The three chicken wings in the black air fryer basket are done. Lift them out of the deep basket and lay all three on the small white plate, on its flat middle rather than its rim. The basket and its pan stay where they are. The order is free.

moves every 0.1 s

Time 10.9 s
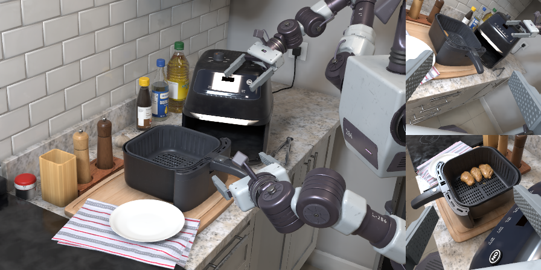C526 R536651667433552448435492576104e636575707 L529648525473521594587463533104e610650459

R501499500 L501499500
R493504494501500499500e490507509
R479510484502500497500e474519522
R467515475502499496500e453521526 L501500501
R460517472503499495500e437514518
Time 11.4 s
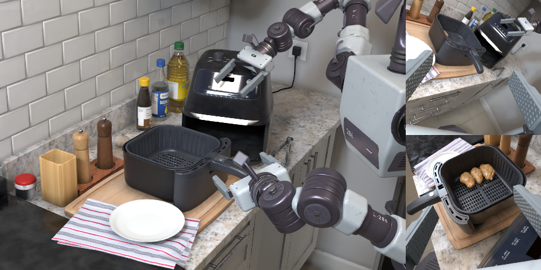C526 R526655660435556448434493575104e627580714 L529648525473521594587463533104e610650459

R458519470504499494500e428508509
R458519468504499494500e426508502
R460518468503500495500e428509496
R461517468503500495500e429509489
R461517470504500495500e431504479
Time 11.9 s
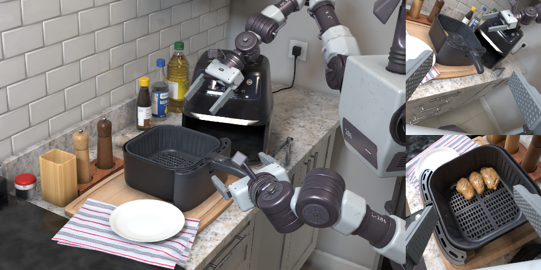C526 R506664647442565451433495574104e591585716 L529648525473521594587463533104e610650459

R460518470504499495500e433498469
R459519469503499494500e436494460
R459518468503499494500e440494454
R459518468503499495500e444496450
R460518467503498495500e448505453
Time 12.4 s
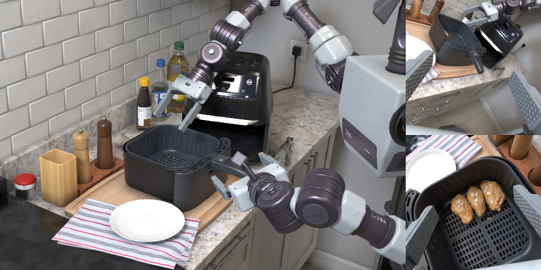C526 R485673633449573454432498573104e561582698 L529648525473521594587463533104e610650459

R461518468503498495500e453514458
R464517470503499495500e459520464
R474512478502499497500e471516472
R488506489e485509484
R499501498501500500500e494504494
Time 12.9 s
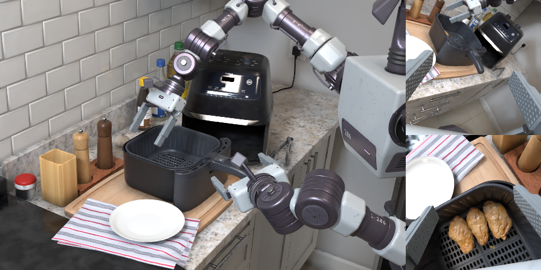C526 R469681621455578456430500572104e545589684 L529648524473521594587462533104e610651459

R503498500500500500500e497502497
hold
hold
L500499500
R500496501e497497497 L501495501e497495501
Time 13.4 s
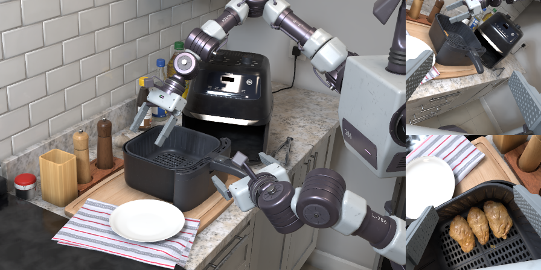C526 R469680621455578456430500572104e545589684 L529648524473521594587463533104e610650459

R501488501e498489497 L502487501e497488501
R502478501e498482497 L502479501e497480501
R502472501e499477498 L502473501e496475501
R502469500e499475498 L502470501e496473501
R501472500e498476497 L501472501e496474501
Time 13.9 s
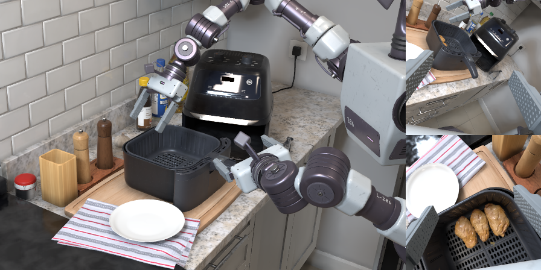C526 R469668621455578456430500572104e545579684 L529636525473521594587463533104e610641459

R501476501e497478497 L501476501e497476501
R501478501e497478497 L501477501e498476501
R501476501e497478497 L501476501e498475501
R502476501e497478497 L502476501e498476501
R501476501e497478497 L502477501e497477501
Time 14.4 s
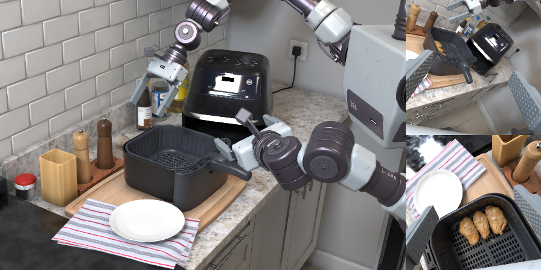C526 R469658621455578456430500572104e545567684 L529626525473521594587463533104e610629459

R502481501e496481497 L502481501e498478501
R501488500e495487497 L501487501e498483501
R501495500
hold
hold
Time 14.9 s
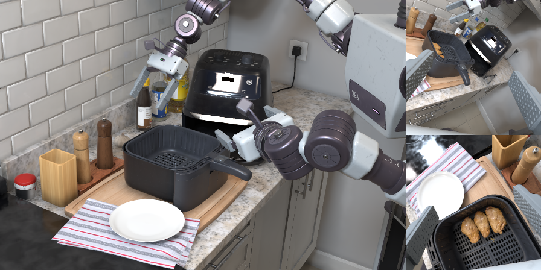C526 R469653621455578456430500572104e545561684 L529621525473521594587463533104e610623459

hold
hold
R519497506497500504500
R536496510493500507500 L502499501
R548495515490499510500
R550495516489499510500
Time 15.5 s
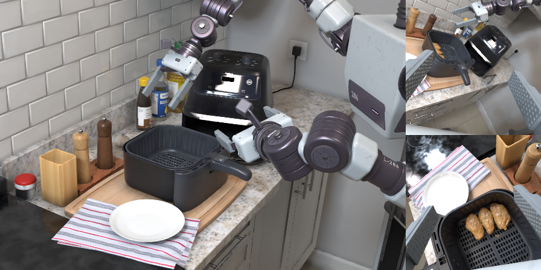C526 R480652623449571451430499572104e553564697 L529621524473521594587463533104e610623459

R550495515489499510500
R544496512491499509500
R527497506494499505500
R511499501
hold
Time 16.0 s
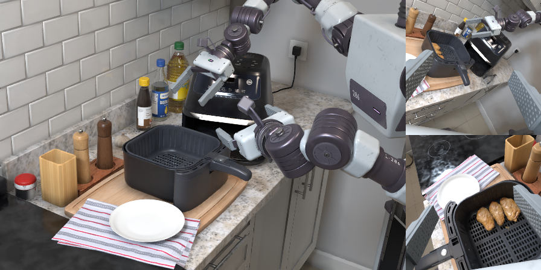C526 R497650628442557442429500571104e569579716 L529620525473521594587463533104e610623459

hold
hold
hold
hold
R503498502
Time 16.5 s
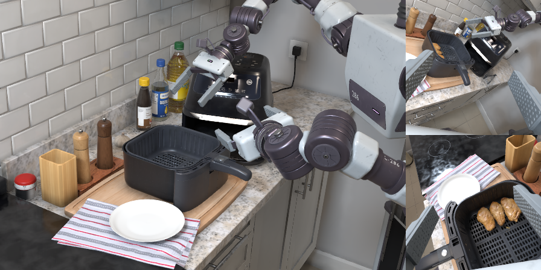C526 R497650627442558442429500571104e569579716 L529620525473521594587463533104e610623459

R504498502
R503498502
hold
hold
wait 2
R502499502
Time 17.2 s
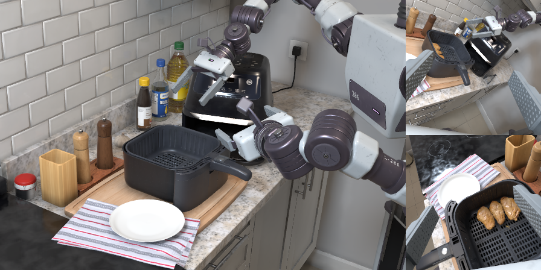C526 R498650628442558442429500571104e570579717 L529620525473521594587463533104e610623459

R501499504
R501499506501501500500
R501499509501502501500
R501498511501502501500
R501499513501502500500e506500503
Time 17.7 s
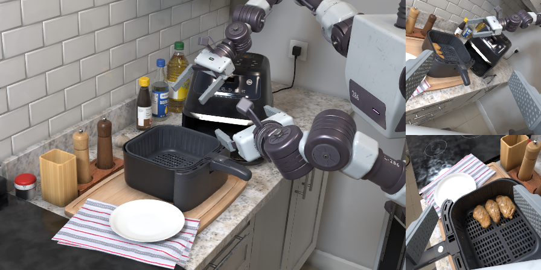C526 R498650632441558444431499572104e573581719 L529621525473521594587463533104e610623459

R501499515501503499500e507497503
R501499516501503499500
R502500517501503499500
R502501518502503499500
R503502518501504499500e510506506
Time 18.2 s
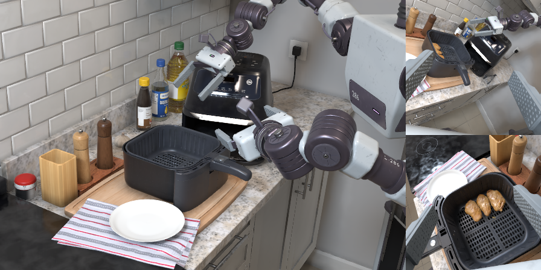C526 R498650640439560448435499576104e578582722 L529620525473521594587463533104e610623459

R504502517501503499500e511509507
R505503515500503498500e510514507
R506504513500502498500e510514507
R507506511500502498500e509515506
R507507508500501497500e507518506
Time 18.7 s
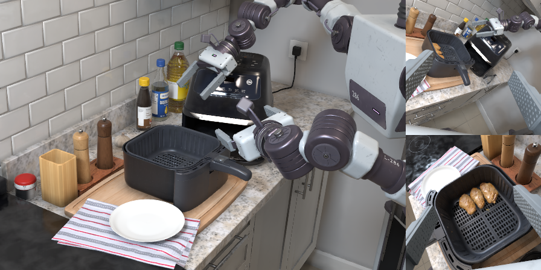C526 R500652646439562451438501578104e584587725 L529621525473521594587463533104e610623459

R508507504499500497500e504520504
R508507501499500497500e501522503
R508508498500499497500e501523504
R508508494500498497500e496523501
R508508492500497496500e493522500
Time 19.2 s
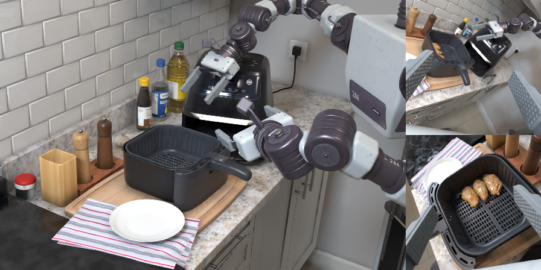C526 R503657646443564449437505577104e586596727 L529621525473521594587463533104e610623459

R508506489500496496500e491518498
R508506488500495497500e489516497
R508506487501494497500
R508505486502494497500
R507502486502494498500e484513494 L502499500
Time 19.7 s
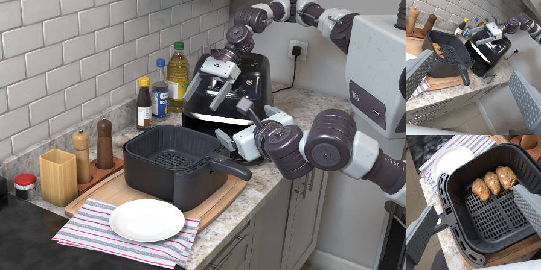C526 R506660640451568445431508572104e581603726 L529620525473521594587463533104e610623459

R507502487503493498500e484506493 Le499497500
R506501488504493499500e483502493 Le499499500
R506501489505493499500e482502493
R506499489505493499500e481499492
R505497491505493499500e482496491 Le498498500
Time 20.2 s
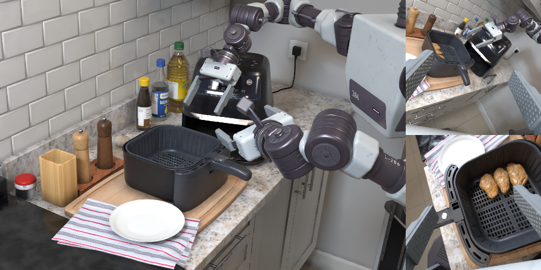C526 R508661633460573445423506563104e574605723 L529620525473521594587463533104e610623459

R504498495506494499500e484495493
R503497497506495500500e486494492 Le499499500
R503497498506496500500
R503497499505496500500e489492493 Le498499500
R503497500505497500500 Le495503502
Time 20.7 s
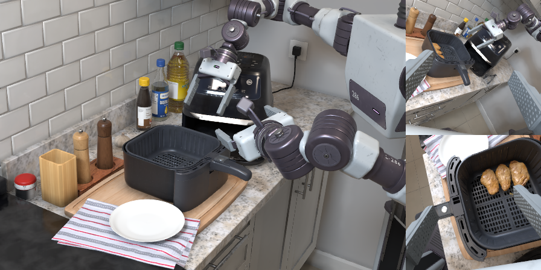C526 R509660632465578449418501558104e568602720 L529620525473521594587463533104e611622458

R501497502505497501500
R502498502505498501500e493493496
R501497502504498501500
R501497502
R501498502502499500500
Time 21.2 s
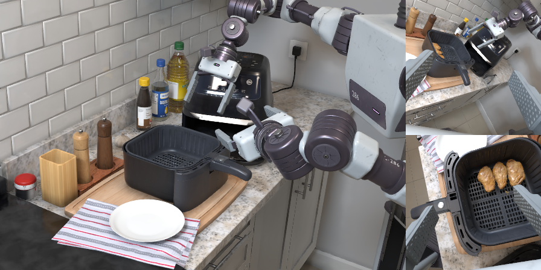C526 R509659633466581453416496554104e566599718 L529621525473521594587463533104e610623459

hold
hold
R501499500
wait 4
R501500499
R500500498e496495496
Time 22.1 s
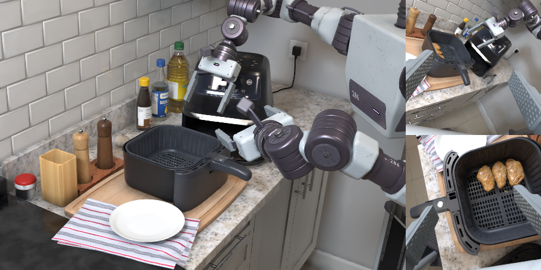C526 R509659633466582454416496554104e566598718 L529621525473521594587463533104e610623459

Re496494496
hold
hold
hold
R498517501504501497489
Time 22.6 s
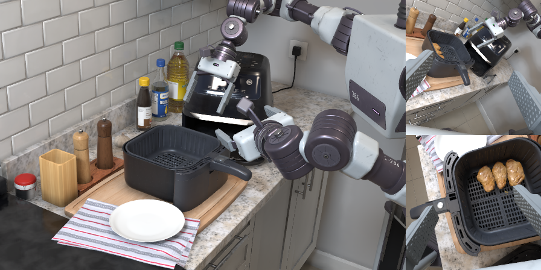C526 R509659633466582454416496554104e565597718 L529620525473521594587463533104e610623459

R495535501507502494477
R491548500510502492500
R490551500511502492475
R491552501511503492500
R492552502511503492500
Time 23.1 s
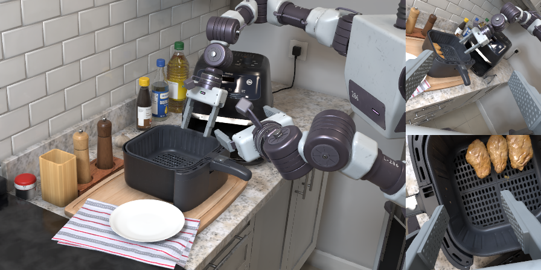C526 R504684633477593470418499557070e551600707 L529621525473521594587463533104e610623459

R493551504511503492500
R493550504511503492500
R494544503510503493500
R496535502508502494500
R498520501
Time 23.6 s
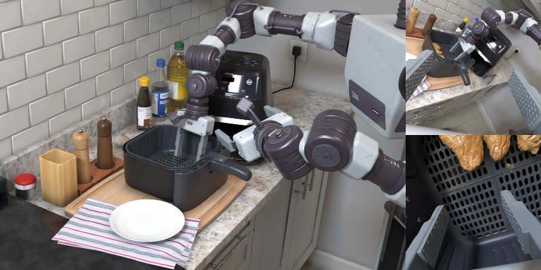C526 R501706634489598486420500560070e538608692 L529621525473521594587463533104e610623459

R500506501502500499500
hold
R502498501
hold
R501505500500501500500
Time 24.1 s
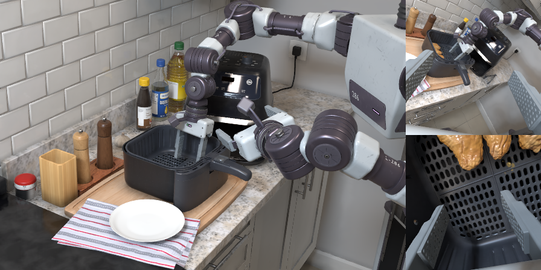C526 R501706634490599486420500560070e537608690 L529620525473521594587463533104e610623459

R500514501499503500500
R500519501499503500500e498509495
R501516502
R501510500
R501505499
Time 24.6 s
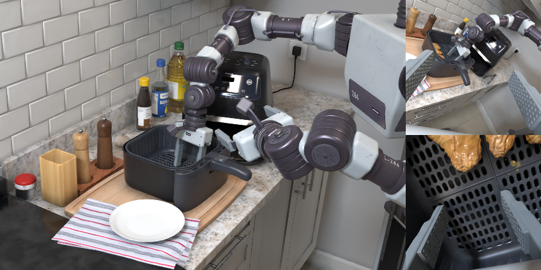C526 R500714634489598486422500562070e537612689 L529621525473521594587463533104e610623459

R499501495
R497499490
R496499486
R495499485
R495499485
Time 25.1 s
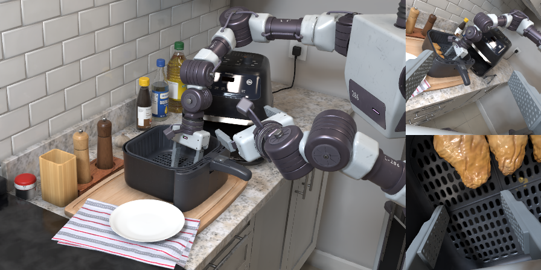C526 R498714629489598486422500562070e534612685 L529621525473521594587463533104e610623459

R495499485
R495499485
R495499485500499500500
R494499485
R494499485
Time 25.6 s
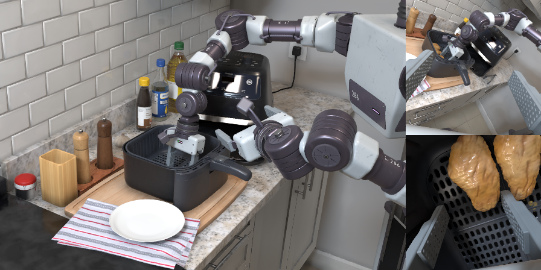C526 R495714622490598486421500562070e530613677 L529621525473521594587463533104e610623459

R494499486
R494499486
R493499486
R493499486
R494499490
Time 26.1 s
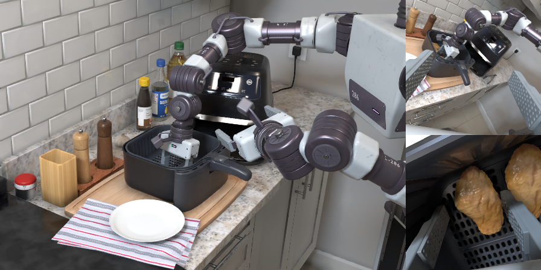C526 R491714615490598486421500562070e528614670 L529621525473521594587463533104e610623459

hold
hold
hold
R501499501
hold
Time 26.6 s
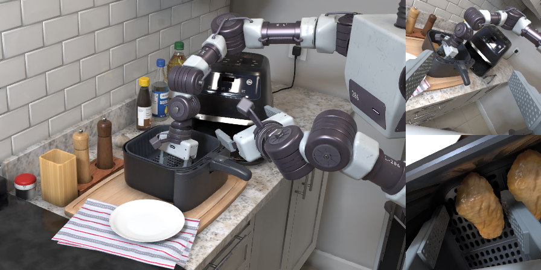C526 R490714613490598486421500562070e527614668 L529621525473521594587463533104e611623459

R501500501
hold
hold
hold
R501500502500496501500
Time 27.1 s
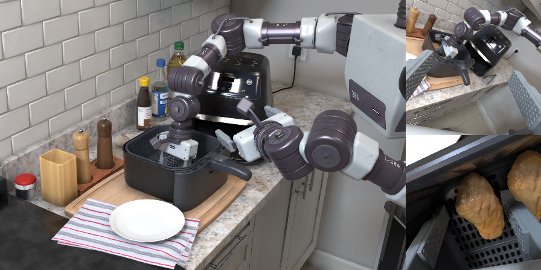C526 R490714613489598486421500561070e527614668 L529621524473521594587463533104e610623459

R500501503500492501500
R500501503500490500500
R500500503500490500500
R501501501
R501502501500497500489
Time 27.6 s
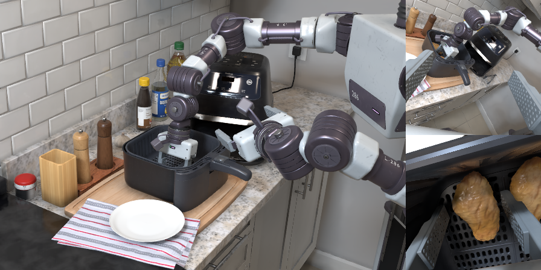C526 R490715614491598485413500550070e527614668 L529621525473521594587463533104e610623459

R501503500
hold
hold
hold
R501500501500500500489
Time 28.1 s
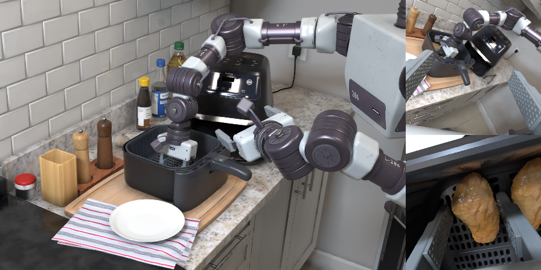C526 R490715614491598485413500549057e527614668 L529621525473521594587463533104e610623459

hold
hold
hold
hold
hold
R501485502
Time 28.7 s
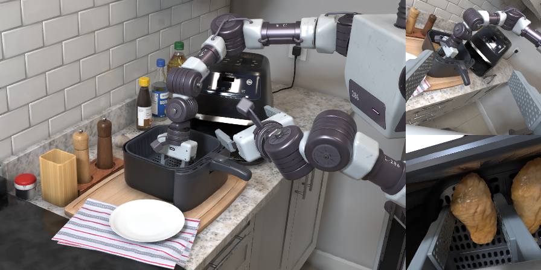C526 R490716614491598485413500549051e527614668 L529621524473521594587463533104e611623459

R501469504500501500500
R501453507500502501500
R501446508500503500500e501467510
R495446498500503500500
R488453482500503499500
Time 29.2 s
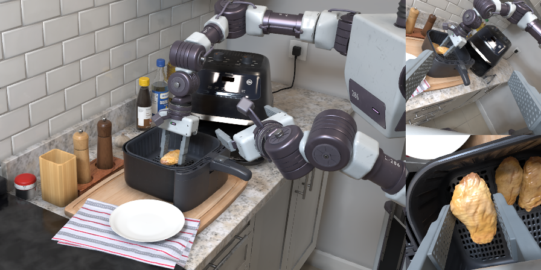C526 R489695616490598485415499552051e528601673 L529620525473521594587463533104e611623459

R481468464500503499500
R476483452500503500500
R475495446500503501500
R476502445500504501500
R479513450500504501500
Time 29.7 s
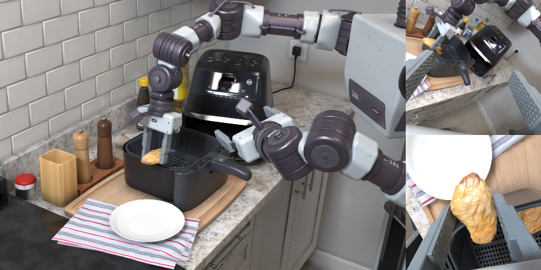C526 R477687593491599486418500557051e523598647 L529621524473521594587462533104e610623459

R481524456500503501500
R486540468500503501500
R491549480500503501500
R496551492499503501500
R499542500
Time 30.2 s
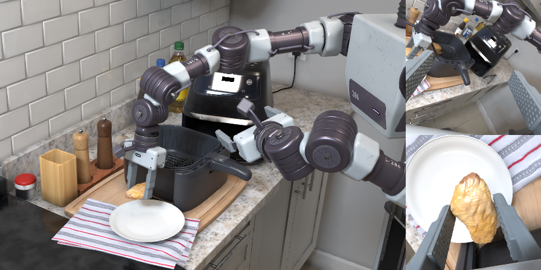C526 R470703578490599486421500561051e526613619 L529621524473521594587463533104e611623459

R501525504
hold
R503500503
R504499503
hold
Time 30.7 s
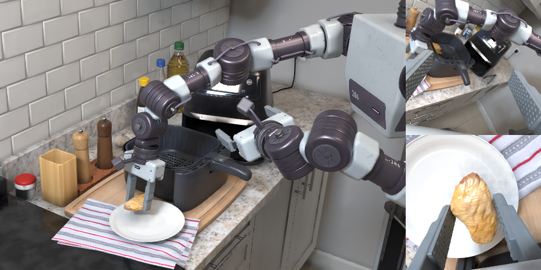C526 R469712578489598486421500562051e528618617 L529621524473521594587463533104e611623459

hold
R504510504501503500500
R504520505501506500500
R505521504
R503513503
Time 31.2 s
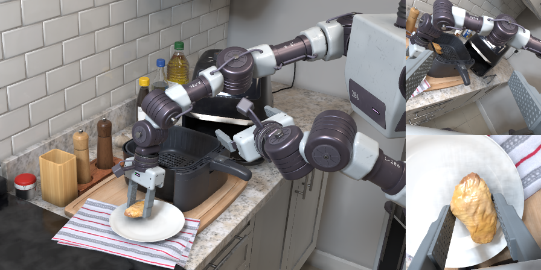C526 R469719579489599487425500566051e530623612 L529621524473521594587463533104e611623459

Re504508495
hold
hold
R504498504
hold
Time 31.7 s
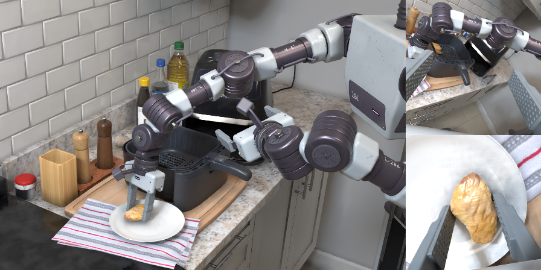C526 R469720579489599487425500566051e531625612 L529621524473521594587463533104e610623459

hold
R504498502500501500510
R504498502500501500508
hold
hold
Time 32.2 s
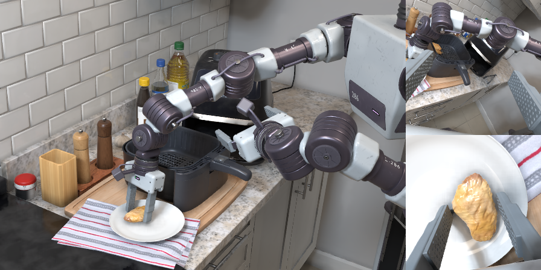C526 R469720579489599488425500566059e531625611 L529621524473521594587463533104e610623459

R504491504
R504476504499502500500
R505458505498507501500
R506446507498512501500
R508443515498515501503
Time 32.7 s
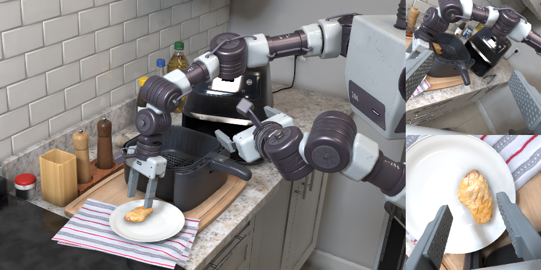C526 R470707580486598487431500573059e525614625 L529621524473521594587463533104e610623459

R511447525498516501500
R515458538499517502505
R518471548499517502500
R521484555499518501500
R521493558498518501500
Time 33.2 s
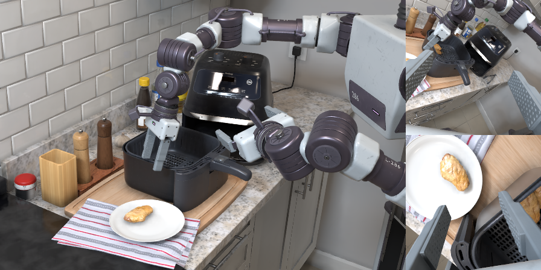C526 R477688597479597490455499589065e523604654 L529621524473521594587463533104e611623459

R522502559499517501503e510499554 Le495499501
R522509559499517501500e513500550
R521518553499514501500e515508545
R518531546
R513539533
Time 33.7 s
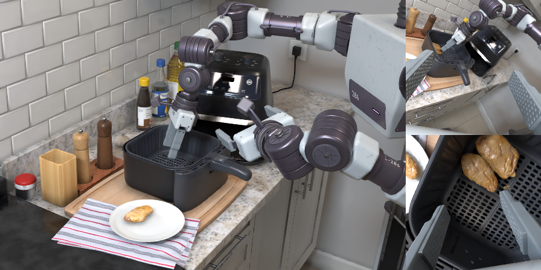C526 R487694624474596493477500597068e531607680 L529620525473521594587463533104e610623459

R507541519
R503531507
R502516502
R501504500
hold
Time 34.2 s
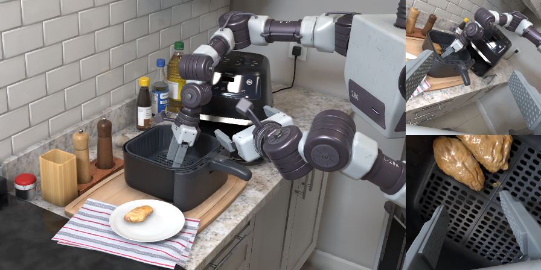C526 R489707629474596494477500597068e533614683 L529621525473521594587463533104e610623459

hold
R500508499500499500500
R498516498501498499500
R498518498
R499513499
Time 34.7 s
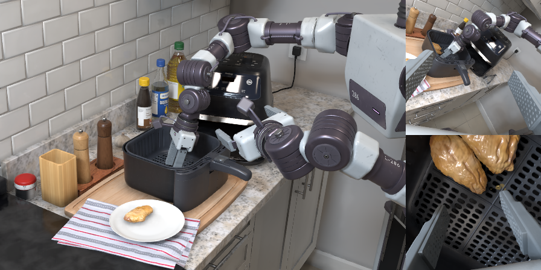C526 R488711628475597494476500597068e533617680 L529621525473521594587463533104e610623459

R500507500
R500502498499498501500
R496500495499496500500
R492500492500493500500
R489499489500492500500
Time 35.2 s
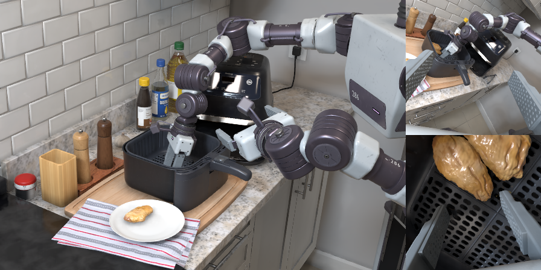C526 R487714627476597493472500596068e532618678 L529620525473521594587463533104e610623459

R489499489500490500500
R489499489500489500500
R490499490500488501500
R492499492500487501500
R495498494499487500500
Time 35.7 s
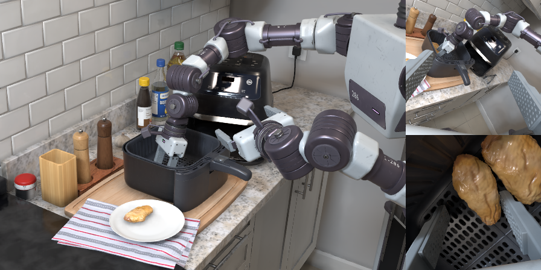C526 R481714621477597489455500589068e530618674 L529621525473521594587463533104e610623459

R496499496500488500500
R497499497500489500500
R498499497500492501500
hold
hold
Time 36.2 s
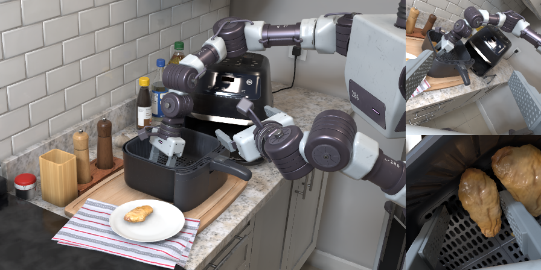C526 R479714619479597485440500580068e529617672 L529621524473521594587463533104e610623459

hold
hold
hold
R501500502
hold
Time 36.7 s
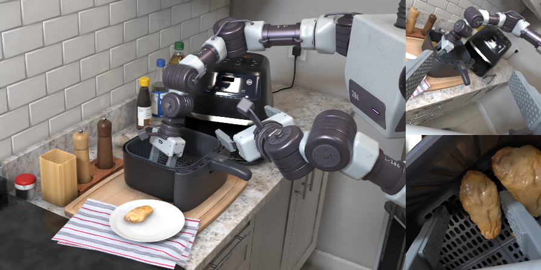C526 R479714619479597485440500580067e529617672 L529621524473521594587463533104e610623459

hold
hold
R502499501
R502500500499500499500
R502501499
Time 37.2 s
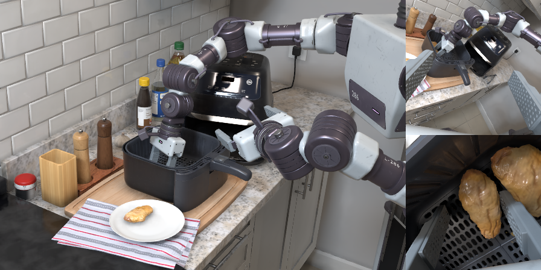C526 R479714619480597484440501580068e529617673 L529621525473521594587463533104e610623459

R501503499500500500487
R501503500
hold
hold
hold
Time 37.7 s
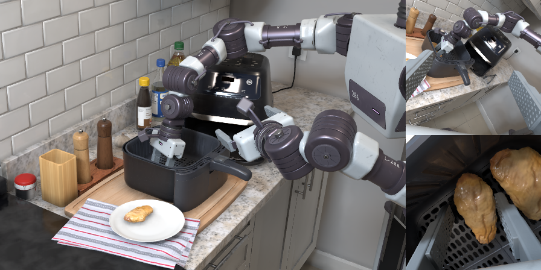C526 R479715619480597485440500580055e529618672 L529621525473521594587463533104e610623459

R501500500499500500490
R501500500499500500487
hold
hold
hold
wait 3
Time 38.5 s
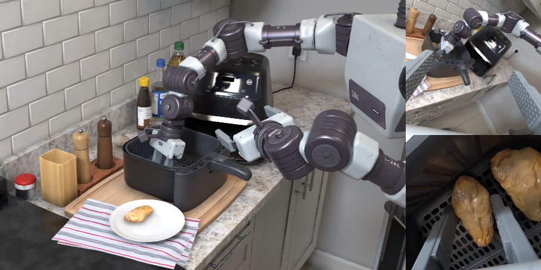C526 R479716619480597484440501580044e529618672 L529621525473521594587463533104e610623459

hold
R501498500
hold
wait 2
R501487502501502500500
R502474503501504500500
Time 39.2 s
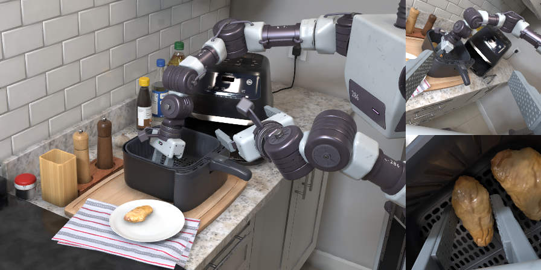C526 R479714619480597484440500580044e529617672 L529621525473521594587463533104e610623459

R503465504500510501500
R505465505500515500500e499481504
R505465507500518500500e498480501
R505465505500519500500
R506467498500520500500
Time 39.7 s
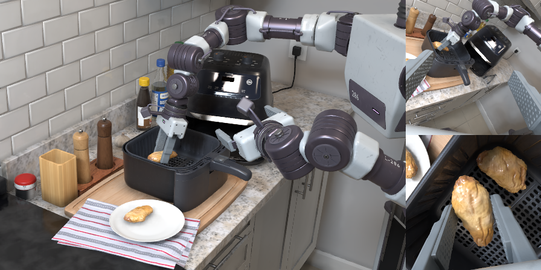C526 R481697621476597490462500592044e529608676 L529620525473521594587463533104e610623459

R506471489500519500500
R507477478500519500500e489483470
R507484471500519499500e488479460 Le497500501
R506489467500519500500e489477453
R505494467501519500500e492482452
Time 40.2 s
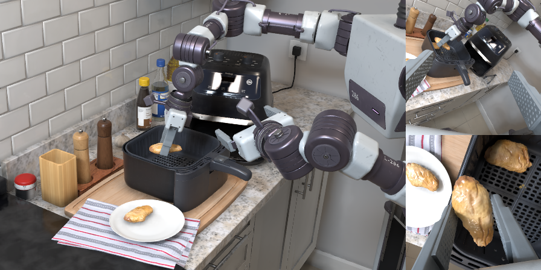C526 R483687610474597498494500600044e525599663 L529621525473521594587463533104e610623459

R505496466500519500500e494486449
R505498467500520500500e496491447
R505499467500520500500e499494448
R506502467500519500500e502496447
R505505468500519500500e505501448
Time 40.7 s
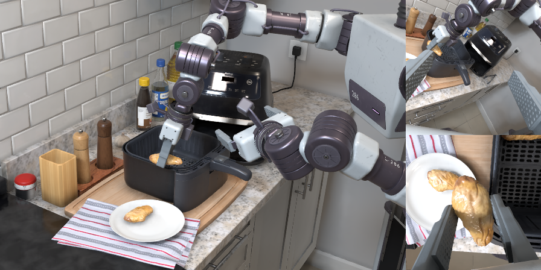C526 R484686595475597507524500597044e523593638 L529621524473521594587463533104e610623459

R504507468500519500500e507507448
R504513471500519500500e509512450
R505519474500519501500e511516452
R504525481500519501500
R503528486500519501500
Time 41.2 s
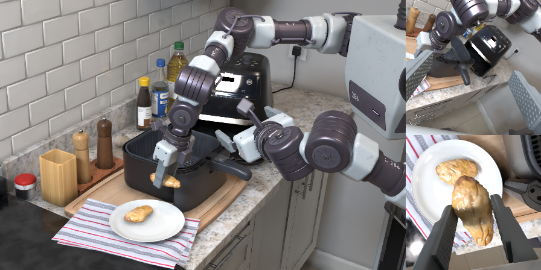C526 R485695578479596515557499582044e527599615 L529621524473521594587463533104e610624459

R502532492499519500500
R502533496499518500500
R502533501500515500500
R502529503500512501500
R502518502
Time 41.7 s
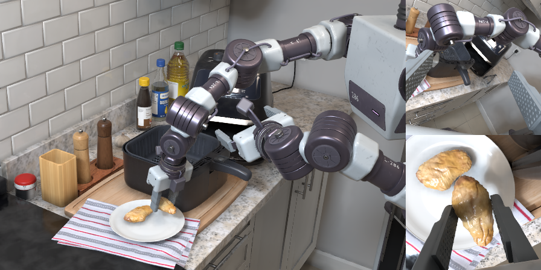C526 R485710576484597521577499564044e533615601 L529621524473521594587463533104e610624459

hold
hold
hold
R502499503
R502499503
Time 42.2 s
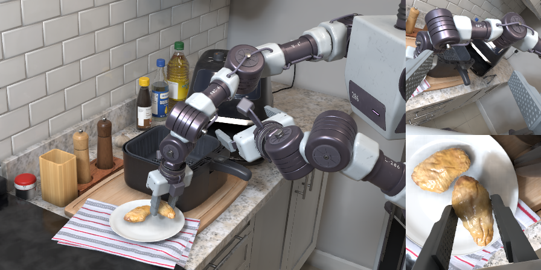C526 R485713576484597521579500561044e534617600 L529621524473521594587463533104e610624459

R503500505500501500500
hold
hold
hold
R502508503500499500500
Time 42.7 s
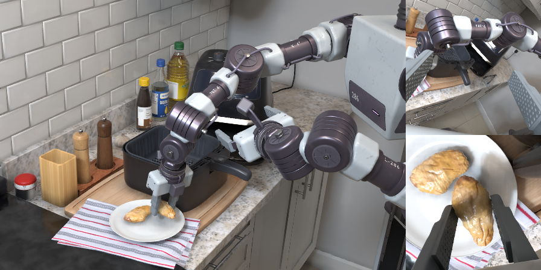C526 R485713576484596521580500560044e534617601 L529621524473521594587463533104e610624459

R502518503
R503519502499499500500
R502512502
hold
R503501503500500500500
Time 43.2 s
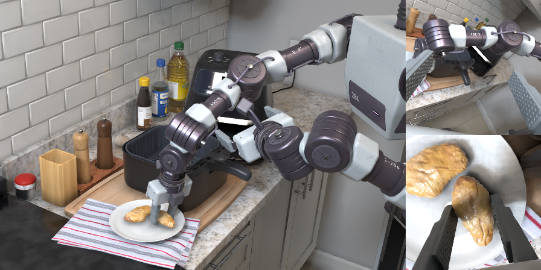C526 R485720576484597520579500561044e536623599 L529621524473521594587463533104e610624459

hold
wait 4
R503498503
hold
hold
R503498503500500500508
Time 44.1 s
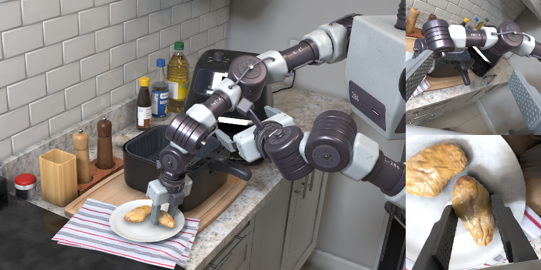C526 R485720576484597520579500561044e536623598 L529621524473521594587463533104e610624459

hold
hold
hold
R503491503500501500500
R503478503500502500500
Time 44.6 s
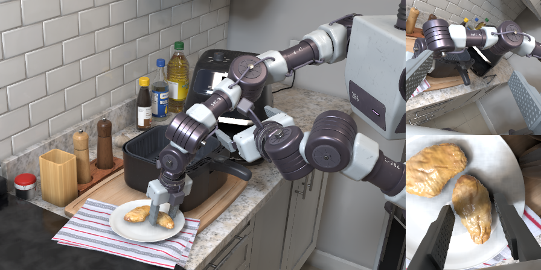C526 R486719576484597521579500561052e536622598 L529621524473521594587463533104e610624459

R503462502499506500506
R503451502498511499500
R504446504497515498517e493462504
R504446511497516498500e492457510
R503453525498516498515e489456522
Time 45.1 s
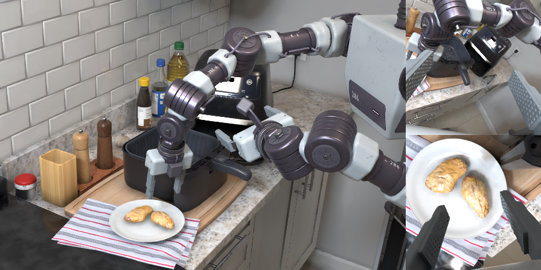C526 R486697577489597520589501546069e531605605 L529621524473521594587463533104e610623459

R502465540498516498500e486461536
R502480553498516498517e485472548
R501487557497517498500e487480553
R502494559497517499516
R502496558497516499500
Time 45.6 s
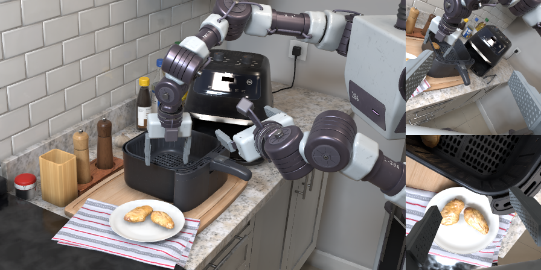C526 R487686600496598517598500519095e524590630 L529621525473521594587463533104e610624459

R501498557497516499500
R501500556497516499500
R500505556497516500500
R498512554497516500500
R496522550497516500500
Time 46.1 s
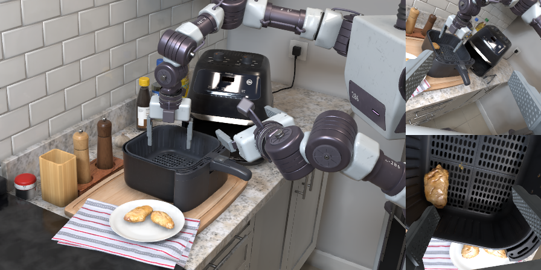C526 R487688627501599512600500491100e525591658 L529621524473521594587463533104e610623459

R494532543498517500500
R493537532498515500500e500525511
R494537520498511500500e498523501
R496527510499506501500e499520497
R499513504e498512496
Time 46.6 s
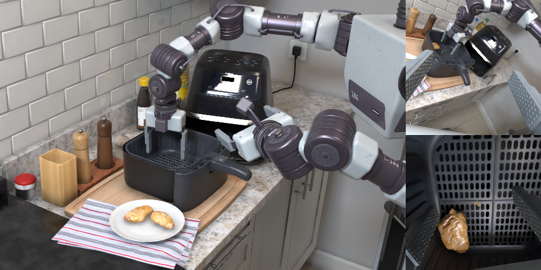C526 R484703641504600508595499470100e525602665 L529621525473521594587463533104e610623459

hold
hold
hold
hold
hold
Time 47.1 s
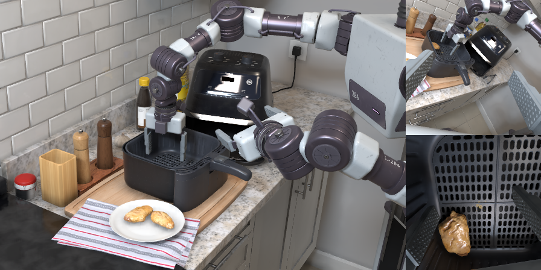C526 R484705642503600509595500469100e526603665 L529621525473521594587463533104e610623459

R500500499
R500500498
R500500498
hold
hold
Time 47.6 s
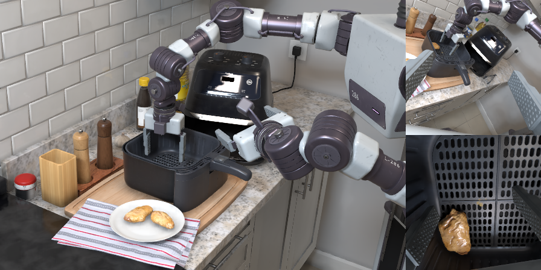C526 R483705641503600509595500469100e525603664 L529621524473521594587463533104e610623459

hold
R502509500
R502518500499501500500
R502520500
R501514501
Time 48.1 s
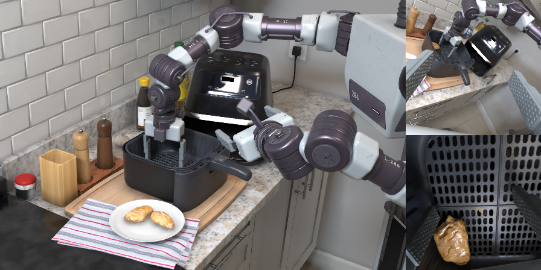C526 R483711641503600508595500469100e525607663 L529621524473521594587463533104e610623459

R500507500
R500502498500499500500
R498500493500496500500
R496500489500494500500
R494499486500492501500
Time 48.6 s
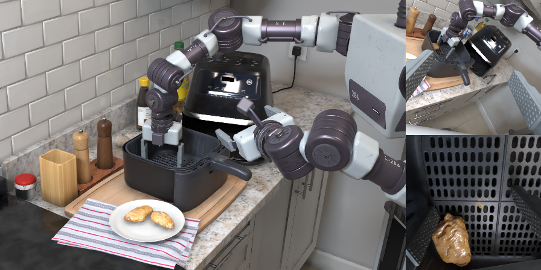C526 R482713638503600508596499473100e524609659 L529620525473521594587463533104e610623459

R494499485500492501500
R494499486500491500500
R494499486500491500500
R494499487500490500500
R495499486500488500500
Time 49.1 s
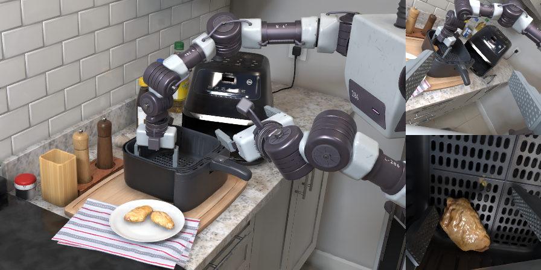C526 R477713630501600508599500490100e523609650 L529621524473521594587463533104e610623459

R495499486500486500500
R496499488500485501500
R498499493500490501500
hold
hold
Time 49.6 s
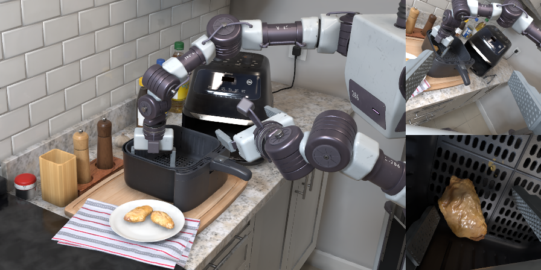C526 R475713626499600509600500506100e523609645 L529621524473521594587463533104e611623459

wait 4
R502500502
hold
hold
hold
R503499501
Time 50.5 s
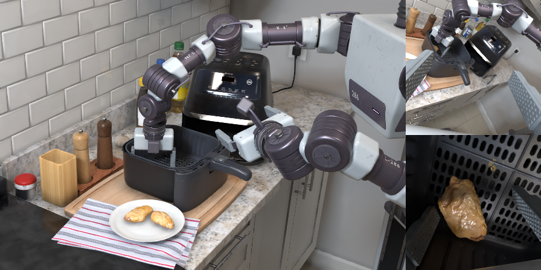C526 R475713626499600509600500506100e523609645 L529621524473521594587463533104e610623459

R504500500500500499500
R503501500
R503502501500500500490
R502502501
R502503502500500500481
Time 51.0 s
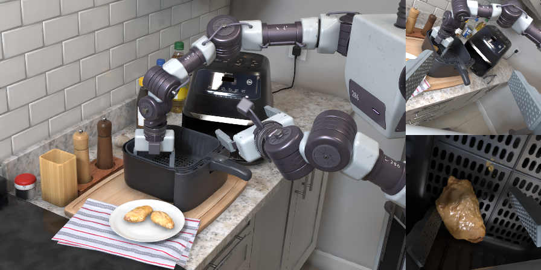C526 R476714626500600509600500506088e523610645 L529621524473521594587463533104e610623459

R501502501
R502502501500500500485
R502502501
R502502502
hold
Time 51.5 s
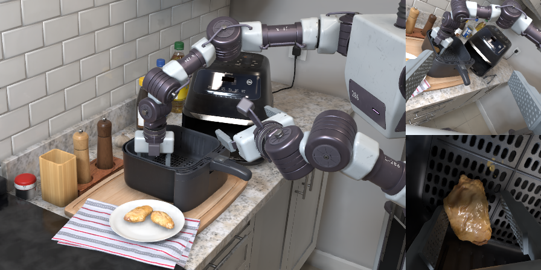C526 R476715626499600509600500506068e523611645 L529621524473521594587463533104e611623459

R502501502500500500490
hold
R502501502500500500493
hold
R502500502500500500490
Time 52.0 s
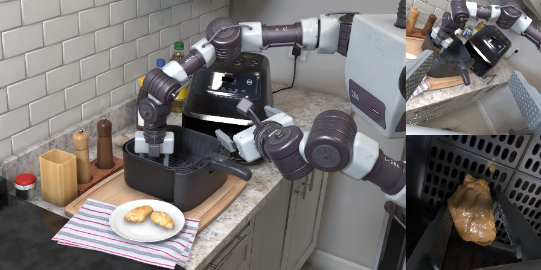C526 R476716626499600509600500506056e523611645 L529621524473521594587463533104e611623459

hold
hold
hold
hold
hold
R502486502500499500500
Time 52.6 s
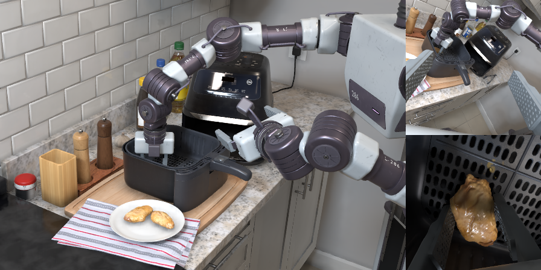C526 R476716626500600509600500506050e523611645 L529621524473521594587463533104e611623459

R503473502500496500500
R505462504500491500500
R508460505502485500500
R509459503502482500500
R509460497502481500500
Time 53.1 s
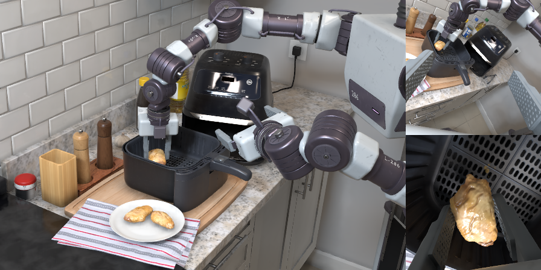C526 R478702627498599510598500521050e523598652 L529621525473521594587463533104e611623459

R507467485502481501500
R504476473503481501500
R502485463503481501500
R500491460502481501500
R500495459501481501500
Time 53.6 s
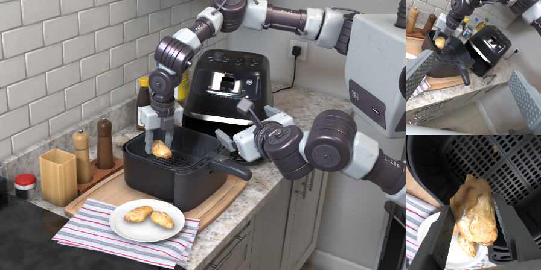C526 R479689613492599513584500555050e523590643 L529621524473521594587463533104e610623459

R499497460501481502500
R499499461501482502500
R498499461501482502500
R498499460501481502500
R499499460501481503500e507511463
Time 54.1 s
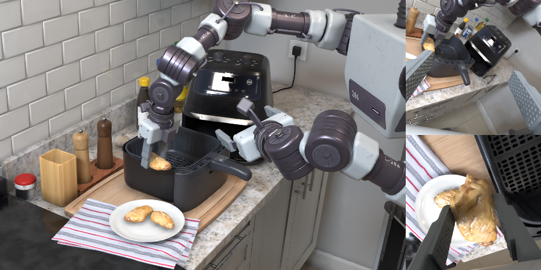C526 R477688595486598512565500576050e525590625 L529621524473521594587463533104e611623459

R499500460501481503500
R499501460501481503500
R498504461501481503500e512516462
R499509462500481502500e514522463
R499517466500481502500e512530468
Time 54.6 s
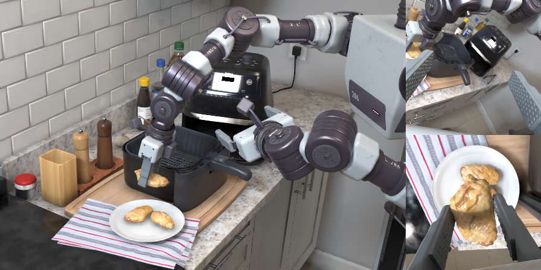C526 R475690572479597508533500594050e529596609 L529621524473521594587463533104e610623459

R499524472500481503500e512532475
R500532480500482503500e510535481
R500536488499482503500
R501537496499485503500
R501532501499488502500
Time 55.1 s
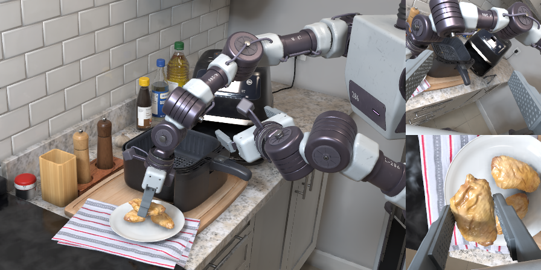C526 R474706562473596500503500600050e532610603 L529621524473521594587463533104e610623459

R502520502
R502507502
R502499502500500501500
hold
R502498503500500500500
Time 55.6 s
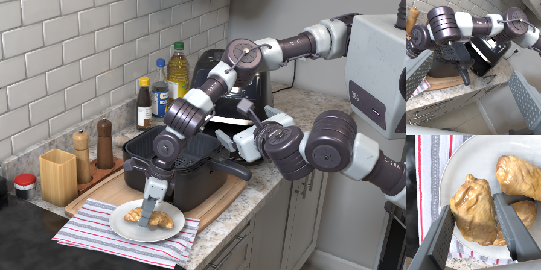C526 R474711562472596499497500600050e532614603 L529621524473521594587463533104e610623459

R502500503500502500500
R503503503501506500500
R504508502501507500500
R504514502
R503516502
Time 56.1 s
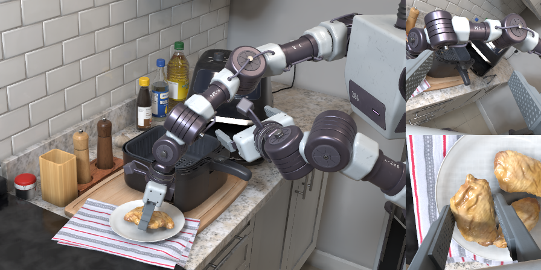C526 R474714562473596502504499600050e535618599 L529621524473521594587463533104e610623459

R502514503
R502508503
hold
hold
hold
hold
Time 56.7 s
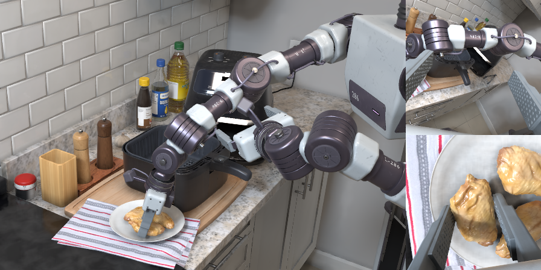C526 R474719562473596502504499600050e538623596 L529621524473521594587463533104e610623459

R503498503500500500510
R503498503500500500507
hold
hold
R503497504
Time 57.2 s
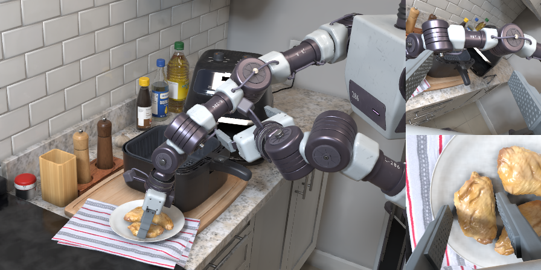C526 R474719562473596502504499600057e538623596 L529621524473521594587463533104e610623459

R504486504499500500500
R504473505499500501505
R504463506499497505500e477467531
R506460507500493509510e478470536
R509460507499491512500e481470539
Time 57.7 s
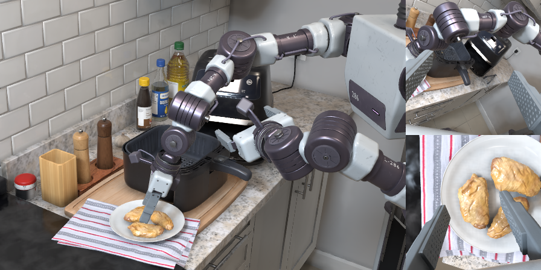C526 R475705563464593499498500600068e529611609 L529621524473521594587463533104e610623459

R512464508499490514507
R516468509498489514500
R520472511498489514506
R522474513497489514500
R524477515497489514506
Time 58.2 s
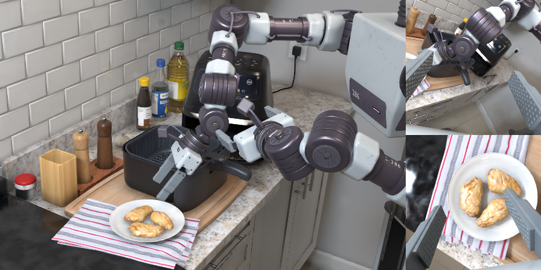C526 R484690568443581488480500598080e524598626 L529621524473521594587463533104e611623459

R525479516496489514500
R526479517496489514507
R526480517495490513500
R524482515495490512500e498495517
R516489510497494508500
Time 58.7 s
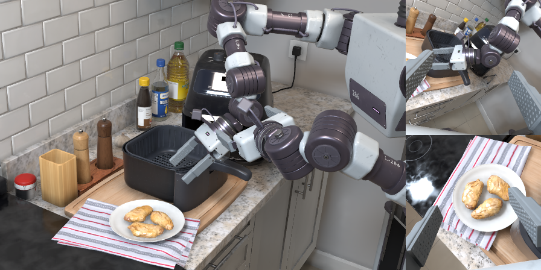C526 R496680575430565471462501593090e523593638 L529621525473521594587463533104e610623459

hold
hold
R501500500500500500500
hold
R502499502
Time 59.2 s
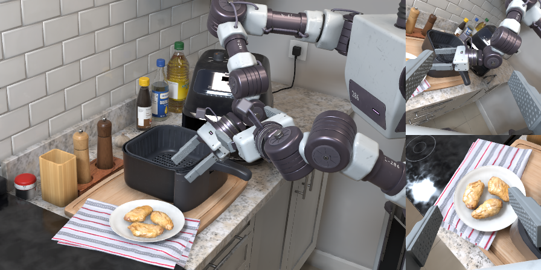C526 R496680575429564470462500592090e523593638 L529621524473521594587463533104e610623459

hold
hold
hold
hold
hold
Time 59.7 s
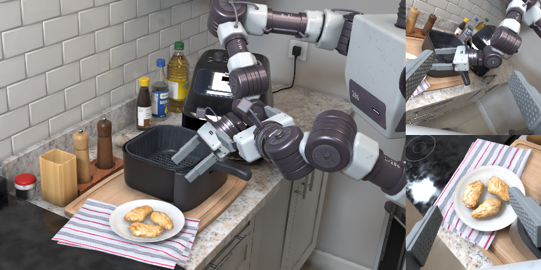C526 R496680575429564470462500592090e523593638 L529621524473521594587463533104e610623459

hold
hold
hold
hold
hold
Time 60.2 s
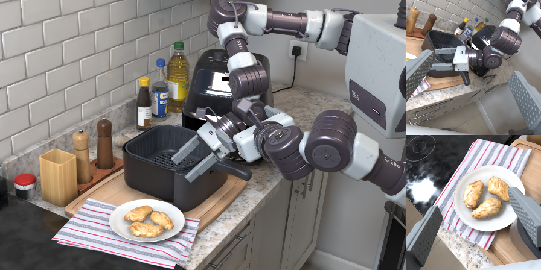C526 R496680575429564470462500592090e523593638 L529621524473521594587463533104e610623459

done
